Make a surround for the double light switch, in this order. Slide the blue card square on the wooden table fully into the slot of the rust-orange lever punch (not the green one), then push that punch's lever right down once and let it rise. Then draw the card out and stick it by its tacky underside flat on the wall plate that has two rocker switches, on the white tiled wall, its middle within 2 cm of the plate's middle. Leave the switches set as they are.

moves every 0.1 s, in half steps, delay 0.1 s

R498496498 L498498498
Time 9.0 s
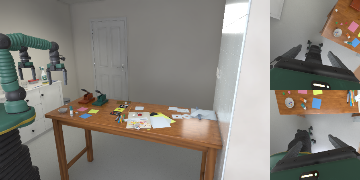C516 R357580559500600500599500486110e316503492 L265583618500600500599500486110e232510547

B503502498
B512508491
B524516483
B535523476
B543527470
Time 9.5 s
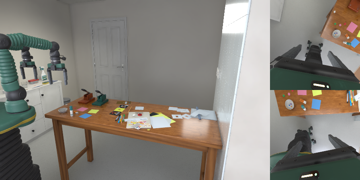C516 R356580563499600501598501481110e311503500 L267582626499600501598501481110e229510559

B549530466
B551532465
B550531466
B545528469
B538523474
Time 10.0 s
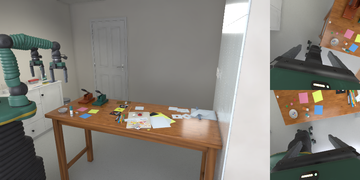C516 R350579582500600500595500469110e300503523 L270583657500600500595500469110e226510591

L504494489 B528517480
R504498487 B516510488
hold
hold
hold
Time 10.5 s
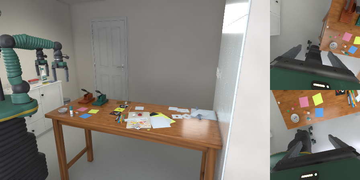C516 R350579586500600500594500465110e297503530 L273583664500600500594500465110e226510601

hold
hold
hold
hold
hold
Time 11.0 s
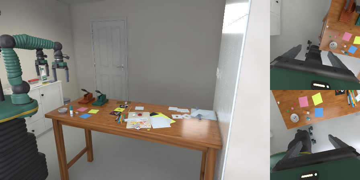C516 R351580587500600500594500465110e297503530 L274583664500600500594500465110e226510601

hold
hold
R507516509500502500460 L500498500501514496460
R520538521500504500460 L500498502505530491460
R532562533500506500460 L500498502506538487460
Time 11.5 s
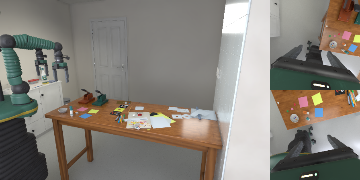C516 R353584588499600500593500464087e299502534 L274583664503600501590498456089e225509600

R539576540500508500463 L500496500506538487460
R541582544502508498500 L502496498504536489460
R544582546502508498500 L502496498504536489460
R543582544502508498500 L502498498504536489460
R543582544502508498500 L500498498506538487469
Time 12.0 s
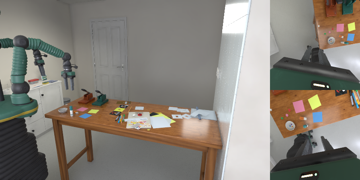C516 R364605600499600499591500458050e310504554 L275583664514599503569492428017e221507597

R544582546502508498500 L500496498506538487500
R542584546502508498500 L500496498504536487500
R542584546502508498500 L500496498504536489500
R544582546502508498500 L502496498504538489500
R543580544502508498500 L501496496506538489500
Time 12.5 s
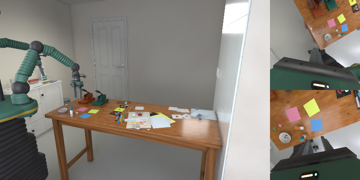C516 R375628612499600499587500451050e323515575 L276583664525597501540490409000e218506597

R539580542504506499500 L499496496506536487500
R539578540504506499500 L499496496504536487500
R539576540 L499496496504536489500
R537576541502502498500 L499496496504538489500
R534572537 L499496496504536489500
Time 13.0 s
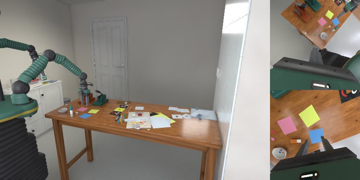C516 R386649623499600499585500447050e336532588 L276582663535594495507493401000e216506598

R527560530 L497498496503522491500
R520544523
R510522513 L495496497
hold
R498496500
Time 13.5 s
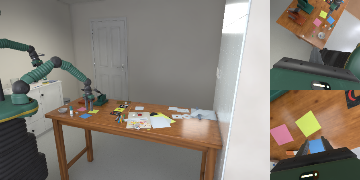C516 R391659628500600500585500447050e341542593 L277582663537592493497494400000e215507598

hold
hold
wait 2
R496492499 L495496497
L493496497
R496494499
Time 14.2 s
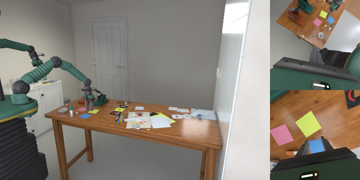C516 R391659628500600500585500447050e341541592 L276582663537592493497494400000e215507598

hold
hold
R498510500
R500524502
R501536504500502500500
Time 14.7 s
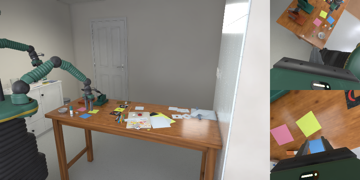C516 R390661628500600500585500447050e341543593 L276582663537592493497494400000e215507598

R501540504
R500532502
R500518498
R497506494
R493500491
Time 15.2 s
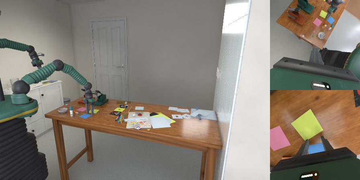C516 R391669629499600500585501447050e344548595 L276582663537592493497494400000e215506598

R487500484500494498500
R480500479498488498500
R478500475498486500500
R478500475498488500500
R480500477500488500500
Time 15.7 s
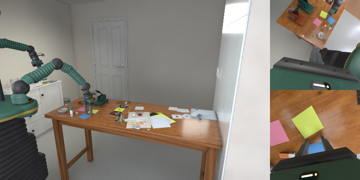C516 R388669625500600500588500453050e343544593 L276582663537592493497494400000e215507598

R478500477500486500500
R480500477500486500500
R480500475498488500500
R484500474498490500500
R486500474500492500500
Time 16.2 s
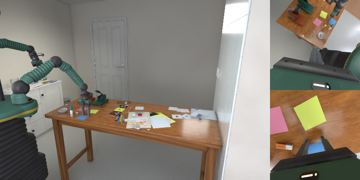C516 R383669620500600500593500463050e342540590 L276582663537592493497494400000e215507598

R487500472
R488500474
R491500479
R491500483
hold
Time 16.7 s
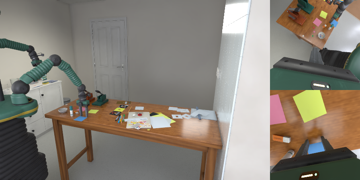C516 R381669614500600500594500466050e342537588 L276582663537592493497494400000e215507598

hold
hold
R500488498
R497478496500500500540
R491478479500500500540
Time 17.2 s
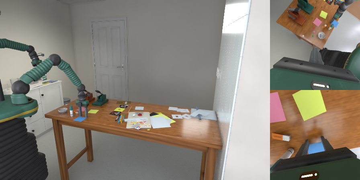C516 R381667613500600500594500466054e342536587 L276582663537592493497494400000e215507598

R482486460500500500540
R478492449500500500531
R477494445
R475496443
R475498445
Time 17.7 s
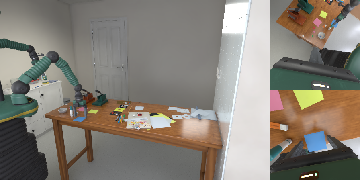C516 R376666601500600500594500466100e342530581 L276582663537592493497494400000e215507598

R477498443
R477496447500502500500
R485496466
hold
hold
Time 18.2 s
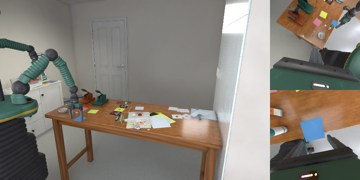C516 R372666590500600500594500465100e342526575 L276582663537592493497494400000e215507598

hold
hold
R497506496500498498500
R499514494500498498497
R497516496
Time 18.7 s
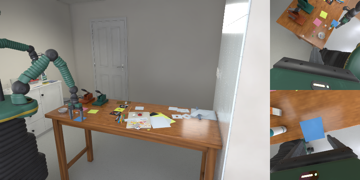C516 R372668590500600500594500466097e343528576 L276582663537592493497494400000e215507598

R500512500500500500497
R498506500
R498500498500500500497
hold
R498496498500500500497
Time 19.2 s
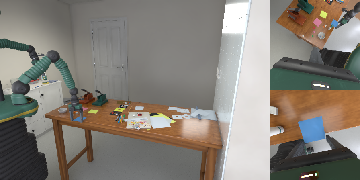C516 R372670590500600500594500466091e345529577 L276582663537592493497494400000e215507598

R498496498
R498496498500500500497
hold
hold
hold
R498486498 L511508502502506500500
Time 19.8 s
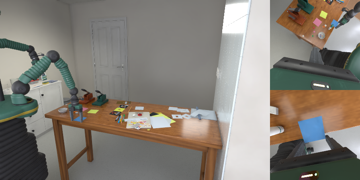C516 R372670590500600500594500466086e345529577 L276582663537592493497494400000e215507598

R498470498 L527520506502510498500
R498444500 L544534511501516496500
R498422500e449454486 L555542516503518493500
R496410501 L561548515503520491500
R494408501 L561546515503522491500
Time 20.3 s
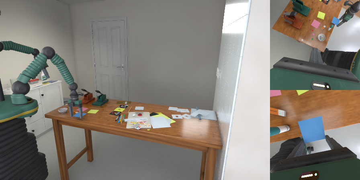C516 R372655590500600500594500466086e335520572 L288592666539591489483495402000e220512609

R492410501 L559546515505522491500
R486416502500500500500 L559546515505520493500
R477426506502500500500 L553538512505516493500
R463438512502500500500 L540528510503512493500
R448452518502500500500 L521514505501508496500
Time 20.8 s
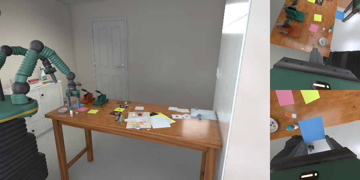C516 R368635592501600501594500466086e321509563 L303603670542589484467499406000e228522620

R435464522504500499500
R425474526506500499500 L496496499502500500500
R418480529506500497500
R414484532506500497500
R412486534508500499500
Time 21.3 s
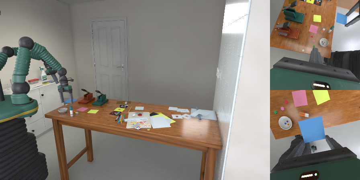C516 R349629599503600506594499466086e309504555 L304604670542589484465500406000e228522621

R414486534508500499500
R414486534508500499500
R414486532508500499500
R412486532508500499500
R412486532506498499500
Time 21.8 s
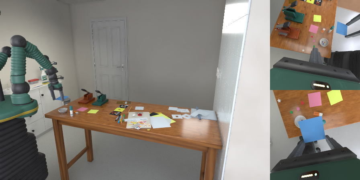C516 R326626608506599513594499465086e302503548 L304604670542589484465500406000e228522621

R414484532506498499500 L498498498
R414486532508500499500
R414486532508500499500
R414486532508500499500
R414486532508500499500
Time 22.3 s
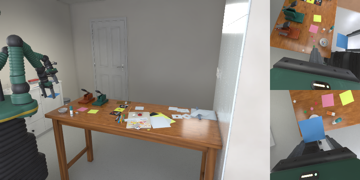C516 R304623616508598518594499466086e298502546 L304604670542589484465500406000e228522621

R414486532508500499500
R416486531506500499500
R427488528506500501500
R443490521506500501500
R469494509
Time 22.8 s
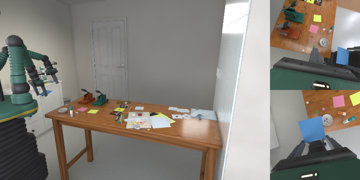C516 R285620623509597524594499466086e296503550 L303604671542589484465500406000e228522621

R488496502
hold
hold
hold
hold
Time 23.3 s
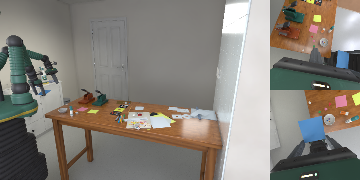C516 R283620624509597524594500466086e296503551 L304604671542589484465500406000e228522621

hold
R503498495 L500496498
L502496498
R502498498
hold
hold
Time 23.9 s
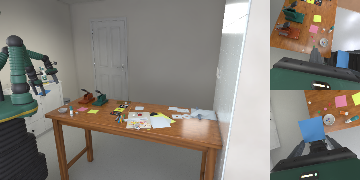C516 R284620624509597524594500466086e296503551 L304604671542589484465500406000e228522621

hold
B500501499
B501504497
B502509493
B504513489
B505517486
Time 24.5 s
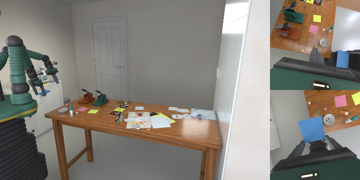C516 R283620624509597524593500464086e293503552 L305604671542590484463500407000e227522624

B506522482
B508526478
B509530475
B510534472
B511538469
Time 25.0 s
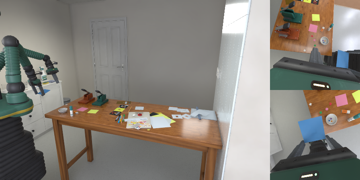C516 R278620631511597523590500456086e281503557 L303604675540589480456500410000e222522635

B513541466
B514545463
B515548459
B516551457
B517554455
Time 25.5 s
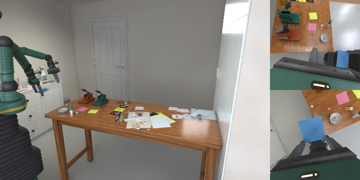C516 R270620642515597521582500443086e263503569 L301604683537589474443500418000e216522654

B518557452
B520560450
B521562448
B521564446
B521565445
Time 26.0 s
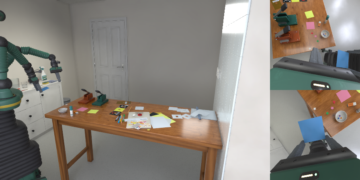C516 R263620659518597518570500429086e242503588 L301604693531589468428500430000e212523681

B522567444
B523568442
B523570441
B523570441
B523571440
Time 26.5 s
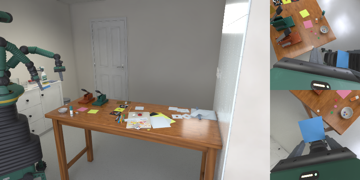C516 R258620679522597514553500415086e222503615 L303604704523589462415500448000e213523712

B524571440
B524571440
B524571440
B523570441
B523569442
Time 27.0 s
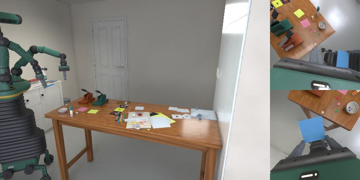C516 R259620701525597508532500405086e209503646 L308604714514589457405500469000e222523742

B522568443
B522567443
B522566445
B521564447
B520561448
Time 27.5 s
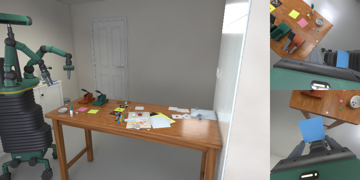C516 R263620721526597503511500401086e203503677 L314604723505589455401500489000e237523769

B519559450
B518557452
B517554455
B516551458
B515548460
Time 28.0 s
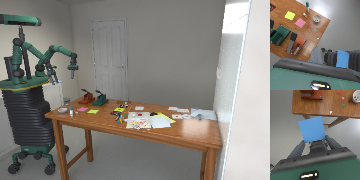C516 R270620736526597498493500400086e203503703 L321604730497589455400500507000e253522788

B514544462
B513540466
R497498494500500500500 B511537469
B510534472
B509529476
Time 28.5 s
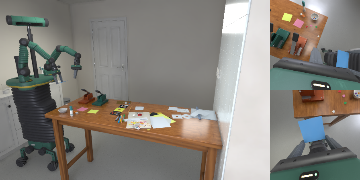C516 R277620745525597495481500402086e207503722 L327604733491589456402500520000e266522799

B507525479
B506521482
B505517486
B504512490
B502508493
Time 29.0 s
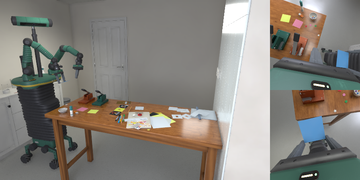C516 R281620750525597493474500403086e209503731 L329604734488589456403500526000e273522804

hold
B500503498
B501506495
B502511490
B502515485
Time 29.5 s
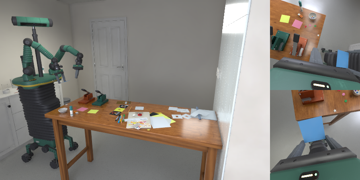C516 R281620750525597493472500404086e210503734 L329604733488589457404500528000e275522806

B503521480
B504526475
B505530470
B506534466
B507538463
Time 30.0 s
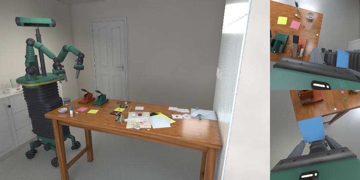C516 R284620756524597490463500407086e212503746 L331604734483589458407500538000e284522811

B508542459
B509546454
B510550450
B510554447
B511557445
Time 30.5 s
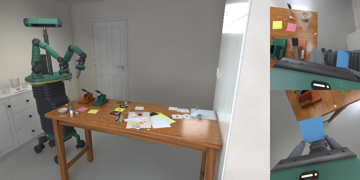C516 R291620763522597486447500415086e218503767 L333604734476589462416500553000e301522818

B512560442
B513562439
B513565436
B514567434
B514569432
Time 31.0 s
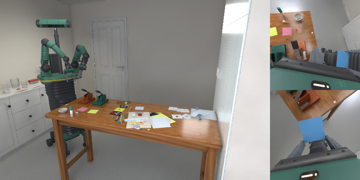C516 R303620772518597482429500430086e232503793 L337604734468589469430500572000e325523823

B515570431
B515571430
B516572429
R502498502 B516573428
B515573428
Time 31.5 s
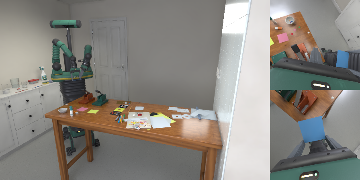C516 R318620778512597477412500452086e256503817 L340604732461589479452500588000e353523821

B515572428
B516572429
B516572429
B515570430
B514569432
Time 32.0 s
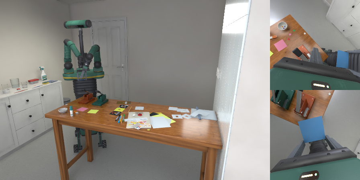C516 R335620780506597475403500477086e284503834 L344604730456589490477500597000e379523812

B514567434
B513565436
B513563438
B512561440
B511558443
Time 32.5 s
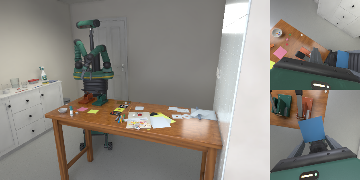C516 R349620778499597474400500501086e313503843 L346604727455589501502500600000e400523799

B511554447
B510551450
B509547453
B508544457
B507540461
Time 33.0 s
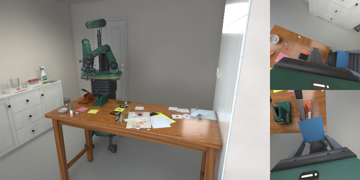C516 R360620774495597475402500520086e336503844 L347604724456589509520500598000e414523785

B506535465
B506531470
B505527474
B504522479
B503516483
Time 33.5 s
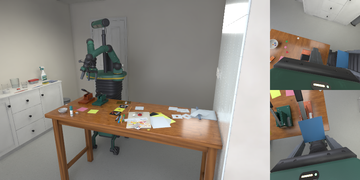C516 R366620770492597476405500530086e350503843 L348604723457589514531500595000e420522775

B502512488
B501507493
hold
hold
R498500502 L498498502
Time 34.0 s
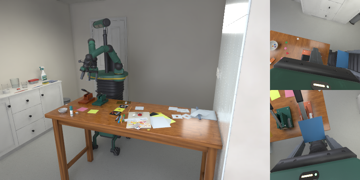C516 R367620770491597476406500533086e353503843 L347604723458589515533500594000e421522773

R504516499504502497500 L503508493
R512538496508502497500 L512518484
R519562491514504496500 L515524477
R524576486517506493500 L514526475
R526582488517506493500 L513524478
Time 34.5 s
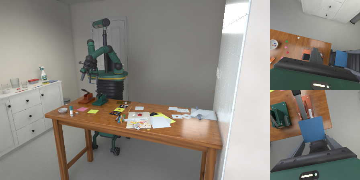C516 R370632768494599485407500535086e354507827 L349609718458589515533500594000e422525770

R525582490517506491500 L513524480
R525582490517506491500 L513522482
R523580490515506492500 L513522482
R519572491511504494500 L511522480
R511560492508502497500 L509522482
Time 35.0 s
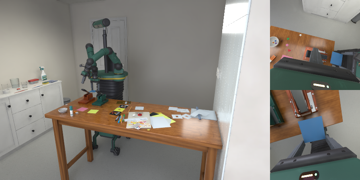C516 R376654765499600500408499540086e356521803 L353616712458589515533500594000e422530765

R503548491 L507514491
R496538490
R494520489
R494504487
hold
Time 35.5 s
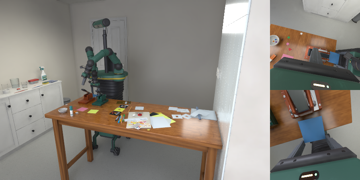C516 R375663761500600502408499540086e356528796 L354618711457589515533500594000e422531764

hold
R500498502 L500496502
hold
hold
R499498496
R498498488500502498500
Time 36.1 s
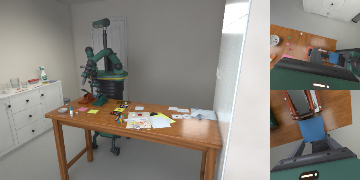C516 R375663760500600501409499540086e356528796 L354617711458589515533500594000e422531764

R498498484
R496498486
R499498492
R503496495
R501496496498496500500
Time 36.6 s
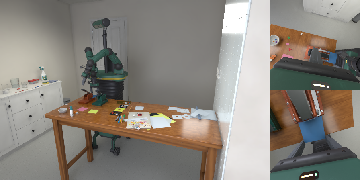C516 R375663757501600502409500541086e355529795 L354618711458589515533500594000e422531764

R493498497498492500500
R491498493498490500500
R489498494500490500500
R489496494500492500500
R491496493500494500500
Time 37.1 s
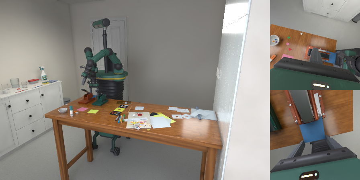C516 R373663755501600501406500534086e353530794 L354618711458589515533500594000e422531764

R493498497
hold
hold
hold
R497498492
R493498483
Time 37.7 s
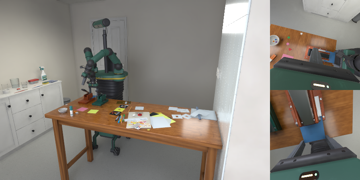C516 R372663754500600501406500533086e353531794 L354618711458589515533500594000e422531764

R490498475
R487496472500500500500
R487496472
R489498471
R490498475
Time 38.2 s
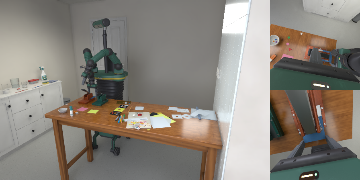C516 R369663747500600502406500533086e350534791 L354618711458589515533500594000e422531764

R491498479
R492498485
R494498489
hold
hold
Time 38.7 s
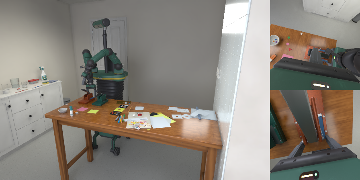C516 R368664742500600502406500533086e349536789 L354618711458589515533500594000e422531764

hold
hold
R500498500500500500508 L501514506
R500498502 L501532508500500502500
L502540510
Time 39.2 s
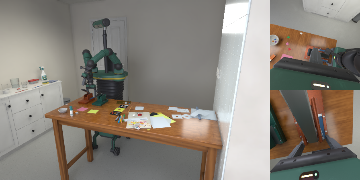C516 R368664742501600502406500533094e349536789 L354621712457589515533500594000e423532763

L503538508
L500532500
L494526489
L492526485
L494528485
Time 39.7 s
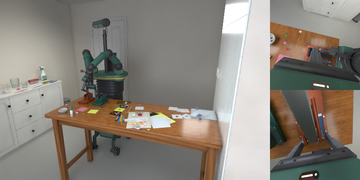C516 R368664742500600502406500533094e349536789 L353630710457589515533500594000e422537760

L494528489
L497526492
L497522496
L498520498
L498522498
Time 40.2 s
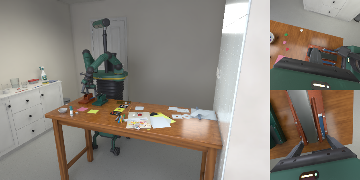C516 R368663742500600502406500533094e349536789 L352636707456589515533501594000e420542757

L497528496
L497536492
L494544491
L494546491
R497500496 L494546491
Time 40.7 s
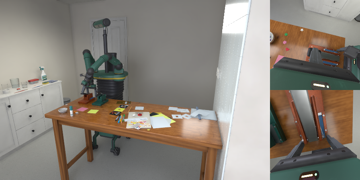C516 R368664742500600502406500533094e349537789 L352642706457589515533500594000e419547755

L495522495
L500512500
L501508504
L500508502
L500508502
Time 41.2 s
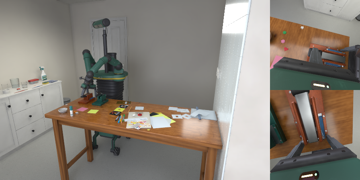C516 R368663742500600502406500533094e349536789 L351646705456589515533501594000e419550753

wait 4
R498498498
hold
hold
hold
L501496504
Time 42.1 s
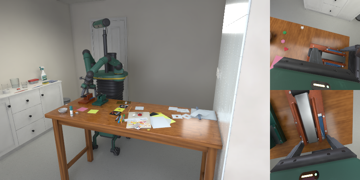C516 R368663742500600502406500533094e349536789 L351646705456589515533501594000e419550753

L501482506
L504462510
R501498504500500500497 L504450514
R501498504498500500496 L507444519
L508444523
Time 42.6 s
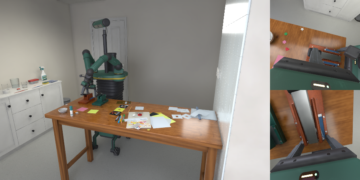C516 R368664742500600502406500533090e349536789 L352637707457589515533500594000e420543756

R500496502500500500497 L508446527
L508448527
R500498502500500500497 L507442521
L504438512500502500500
R498498502 L501446504
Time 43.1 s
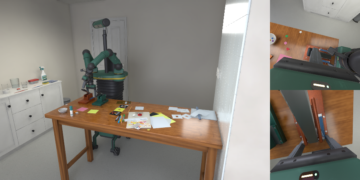C516 R368664742500600502406500533086e349536789 L354623711457589515533501594000e423532763

L498458498
L497474496
hold
hold
hold
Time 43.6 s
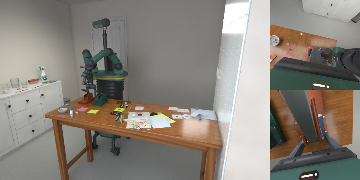C516 R368664742500600502406500533086e349536789 L354618711457589515534500594000e423532763

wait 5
R501496504 L499496504
hold
hold
L498498502
hold
hold
R501496508 L511478502492494499500e501474522
R505496517 L521458503482488499500
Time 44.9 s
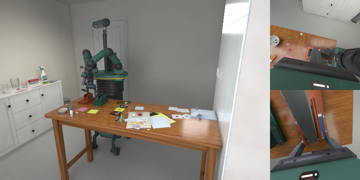C516 R368664742500600502406500533086e349536790 L354617711457589515533500594000e423530765

R511494529 L527448504477484498500
R514494536 L529448506477484498500
R514496540 L527448502478486499500
R514498540 L526450498478486499500
R514498538 L526450498479486497500
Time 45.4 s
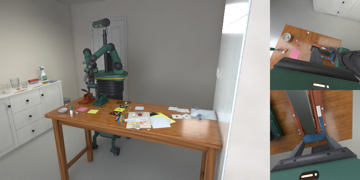C516 R371663750500600501406500533086e352532793 L360605711457590491521519596000e428515781

R514498538 L526448500479486497500
R514498540 L527448502477484498500
R513494543 L527448502477484498500
R514478540e499478520 L527446502477486498500
R514460538500498500500 L526446500479486497500
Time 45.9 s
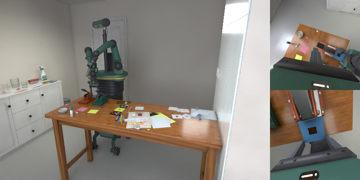C516 R374663760500600501406500533086e355527797 L368592710462587468508538592000e432507798

R508446527498492500500 L527448502479484497500
R504438515494484501500 L527448502477484498500
R498434500490474500500 L529446502477486498500
R496432488488466500500 L529446502477486498500
R495432483486462500500 L529448502479484497500
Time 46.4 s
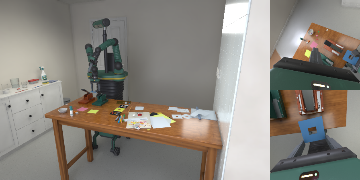C516 R376648764501600495402501519086e352516809 L375579710469579447497555583000e437503811

R493432481486462502500 L528448500479484497500
R493432479484466501500 L529446502477484498500
R494434477482468499500 L527450502480486499500
R491438471480474499500 L517466503486492500500
R490440465478478499500
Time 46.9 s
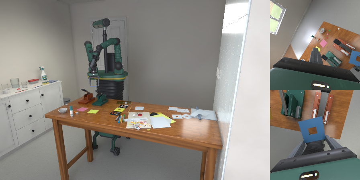C516 R374631758504598481401502487086e348509823 L382566710478568430488570571000e441502820

R489444455473484496500 L500496500
R488448449467488495500
R487450443465494493500
R485450442462498492500
R484452440460500490500
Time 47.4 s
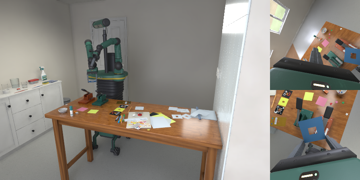C516 R371617744511589456403500476086e346505832 L382565710479567429488571570000e441502820

R484452438460500490500
R484452438460500492500
R482452440460500492500
R484450440460500490500
R484448440460502490500
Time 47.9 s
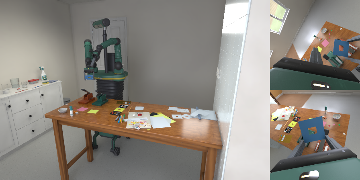C516 R367605728518567428403500476086e343506832 L382565710479567429488571570000e441502820

R485448442460502490500
R485448444460500490500
R484452448458502492500e482518460
R484454452458504492500e485522454
R490458459458504492500
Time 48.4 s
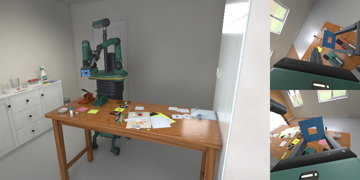C516 R363593712521536409403500477086e338509823 L382565710479567429488571570000e441502821

R490462465461506494500
R491466469461508494500
R490468473463508494500
R494480485475506496500
R497490496
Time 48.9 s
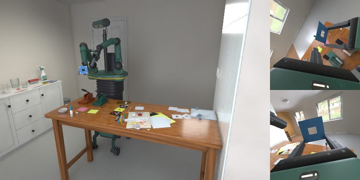C516 R360585703517504402402499483086e334517811 L382565710479567429488571570000e441502821

hold
hold
hold
hold
hold
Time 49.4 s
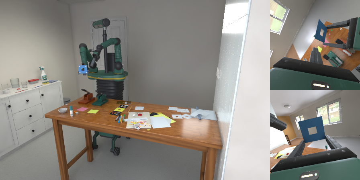C516 R360584703517501401401499483086e334517810 L382565710479567429488571570000e441502821

B502503502
B505508508
B509514514
B513519519
B516524524
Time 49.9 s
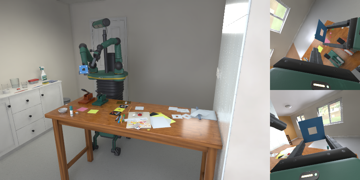C516 R366584699520501402402500480086e340518802 L388565706481567428486571569000e447502817

B519530530
B522535535
B525539540
B527543544
B529547548
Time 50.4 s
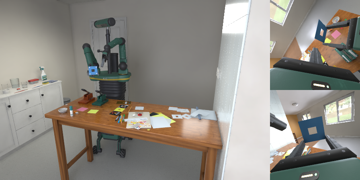C516 R402584678532501405405499468086e362518776 L422565688491567426477571567000e466502806

B531550552
B533554555
B535557557
B536559559
B537560561
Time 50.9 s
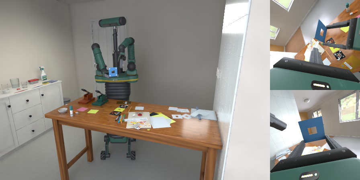C516 R460584656551501414414499449086e402518744 L477565671506567426464571561000e498502795

B537561562
B538562562
B538562562
B537562562
B536561562
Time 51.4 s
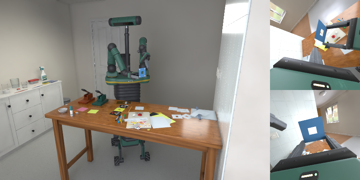C516 R531584646570502428428499430086e454517718 L545566664523567429451571551000e535502790

B536559560
B535556557
B533554555
B531551552
B530548548
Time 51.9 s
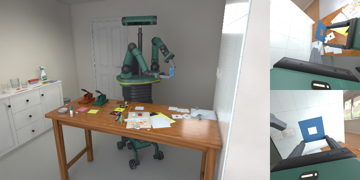C516 R598585653584502445445499416086e506517706 L608566674538567436440570539000e569502794

B528544544
B525539540
B522534536
B519530531
B516525525
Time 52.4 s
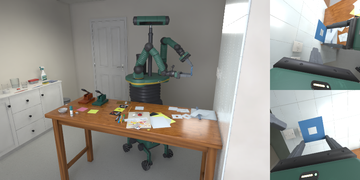C516 R644585667591502459459499409086e542517704 L650566689547567443435570529000e592502800

B512519520
B509514514
B506508509
hold
hold
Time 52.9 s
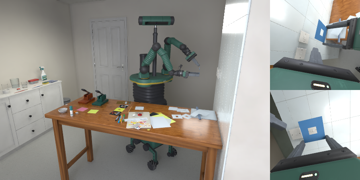C516 R660584674593502464464499407086e553517705 L665566696550567445434570525000e599502803

hold
hold
hold
hold
R520502499 L509500493
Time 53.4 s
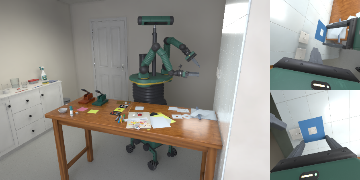C516 R659584673593501464464499407086e553517705 L664565695551567446434571525000e599502803

R537506492 L517504479
R558512485 L527508465
R572516481 L536510456
R580518481500498500500 L539512453
R580518483 L540510455500498500500
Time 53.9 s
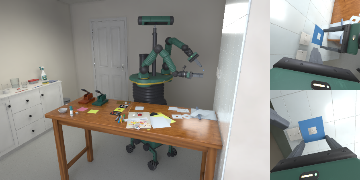C516 R673587670593501464464499407086e563526700 L671568687550567446434570525000e606503793

R578516484 L536508458
R574514484 L534508458
R562510484 L536510456
R548504486 L536510456
R539500488 L531508463
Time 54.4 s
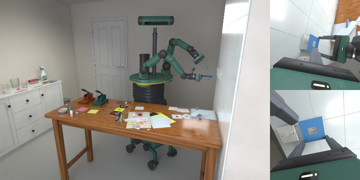C516 R693592665594501465465499406086e573537698 L681571675551568447433570525000e614508780

R531498489 L522504472498498498500
R515496496 L510498486
hold
L496496503
hold
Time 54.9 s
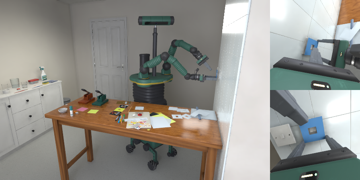C516 R698592663594501465465499406086e575540698 L686573670552567446433571524000e616510776

hold
R504498497 L508502489
R507496495500498502500 L517506479
R507496495 L522510474
R505496495 L522510474
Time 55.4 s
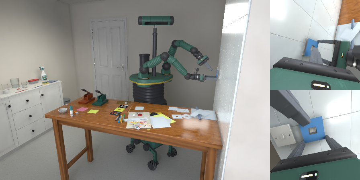C516 R699592663594502466466499406086e575541697 L689574668552567447433570524000e619512772

R504498499 L522508474
R504496499500500500500 L521506477
L518504483
L517502489
L513500494
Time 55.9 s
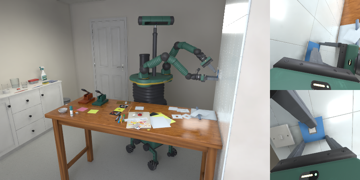C516 R701592662594503466466499406086e576542697 L694577661551567447433570524000e624517766

L512496496
L510496496
L510496496
hold
hold
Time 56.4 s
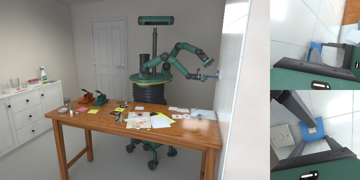C516 R701592662594503466466499406086e576542697 L697577660551567447433570524000e626518765

hold
R500496502500500500520
hold
L504498499
hold
R498500500
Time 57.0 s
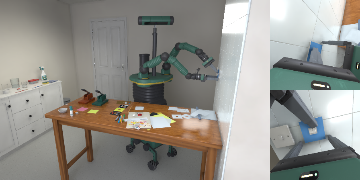C516 R701592662594503466466499406106e576542697 L697577660551567446433570524000e626518765

hold
hold
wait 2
R498498502
R491498506
R477498510
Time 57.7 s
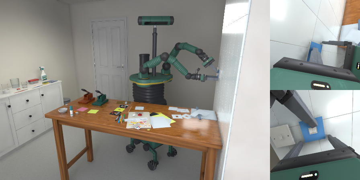C516 R700592663594503466466499406106e576541697 L697577660551567446433570524000e626518765

R462498514
R448502518
R437504524 L498498502
R427508528 L491498506
R422510531 L478496514
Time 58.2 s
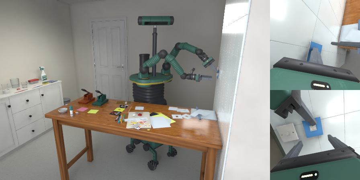C516 R685593667594503466466499406106e569533698 L697577660552567447433571524000e625518766

R418510533 L463488524
R424506530 L451480538500500500540
R435504526 L445476551502500500540
R456502519 L440476554502500500540
L442476556500500500528
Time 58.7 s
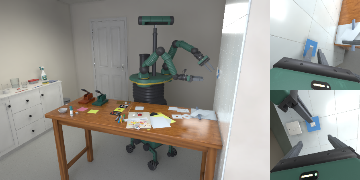C516 R668596674594503466466499406106e563527699 L685573670552567446434571524036e616510775

L447478551
R500498500 L456482543
L468486529
hold
hold
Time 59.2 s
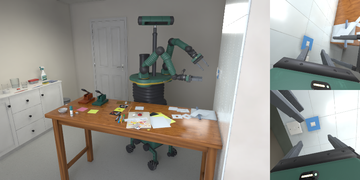C516 R668596674594503466466499406106e563527699 L675569679552566446434571524050e609505785

hold
hold
hold
hold
hold
hold
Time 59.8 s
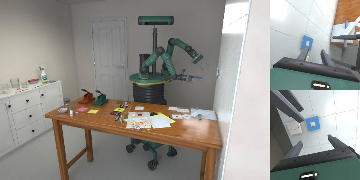C516 R668596674594503466466499406106e563527699 L676569679552567446434571524050e609505785

hold
hold
hold
hold
hold
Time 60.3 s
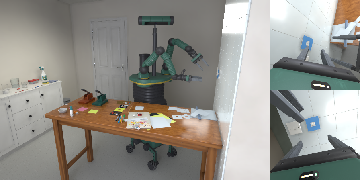C516 R668596674594503466466499406106e563527699 L676569679552567446434571524050e609505785

hold
hold
hold
hold
hold
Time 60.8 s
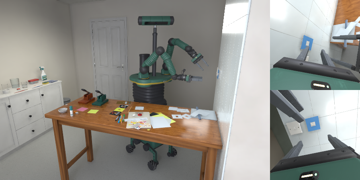C516 R668596674594503466466499406106e563527699 L676569679552567446434571524050e609505785

done
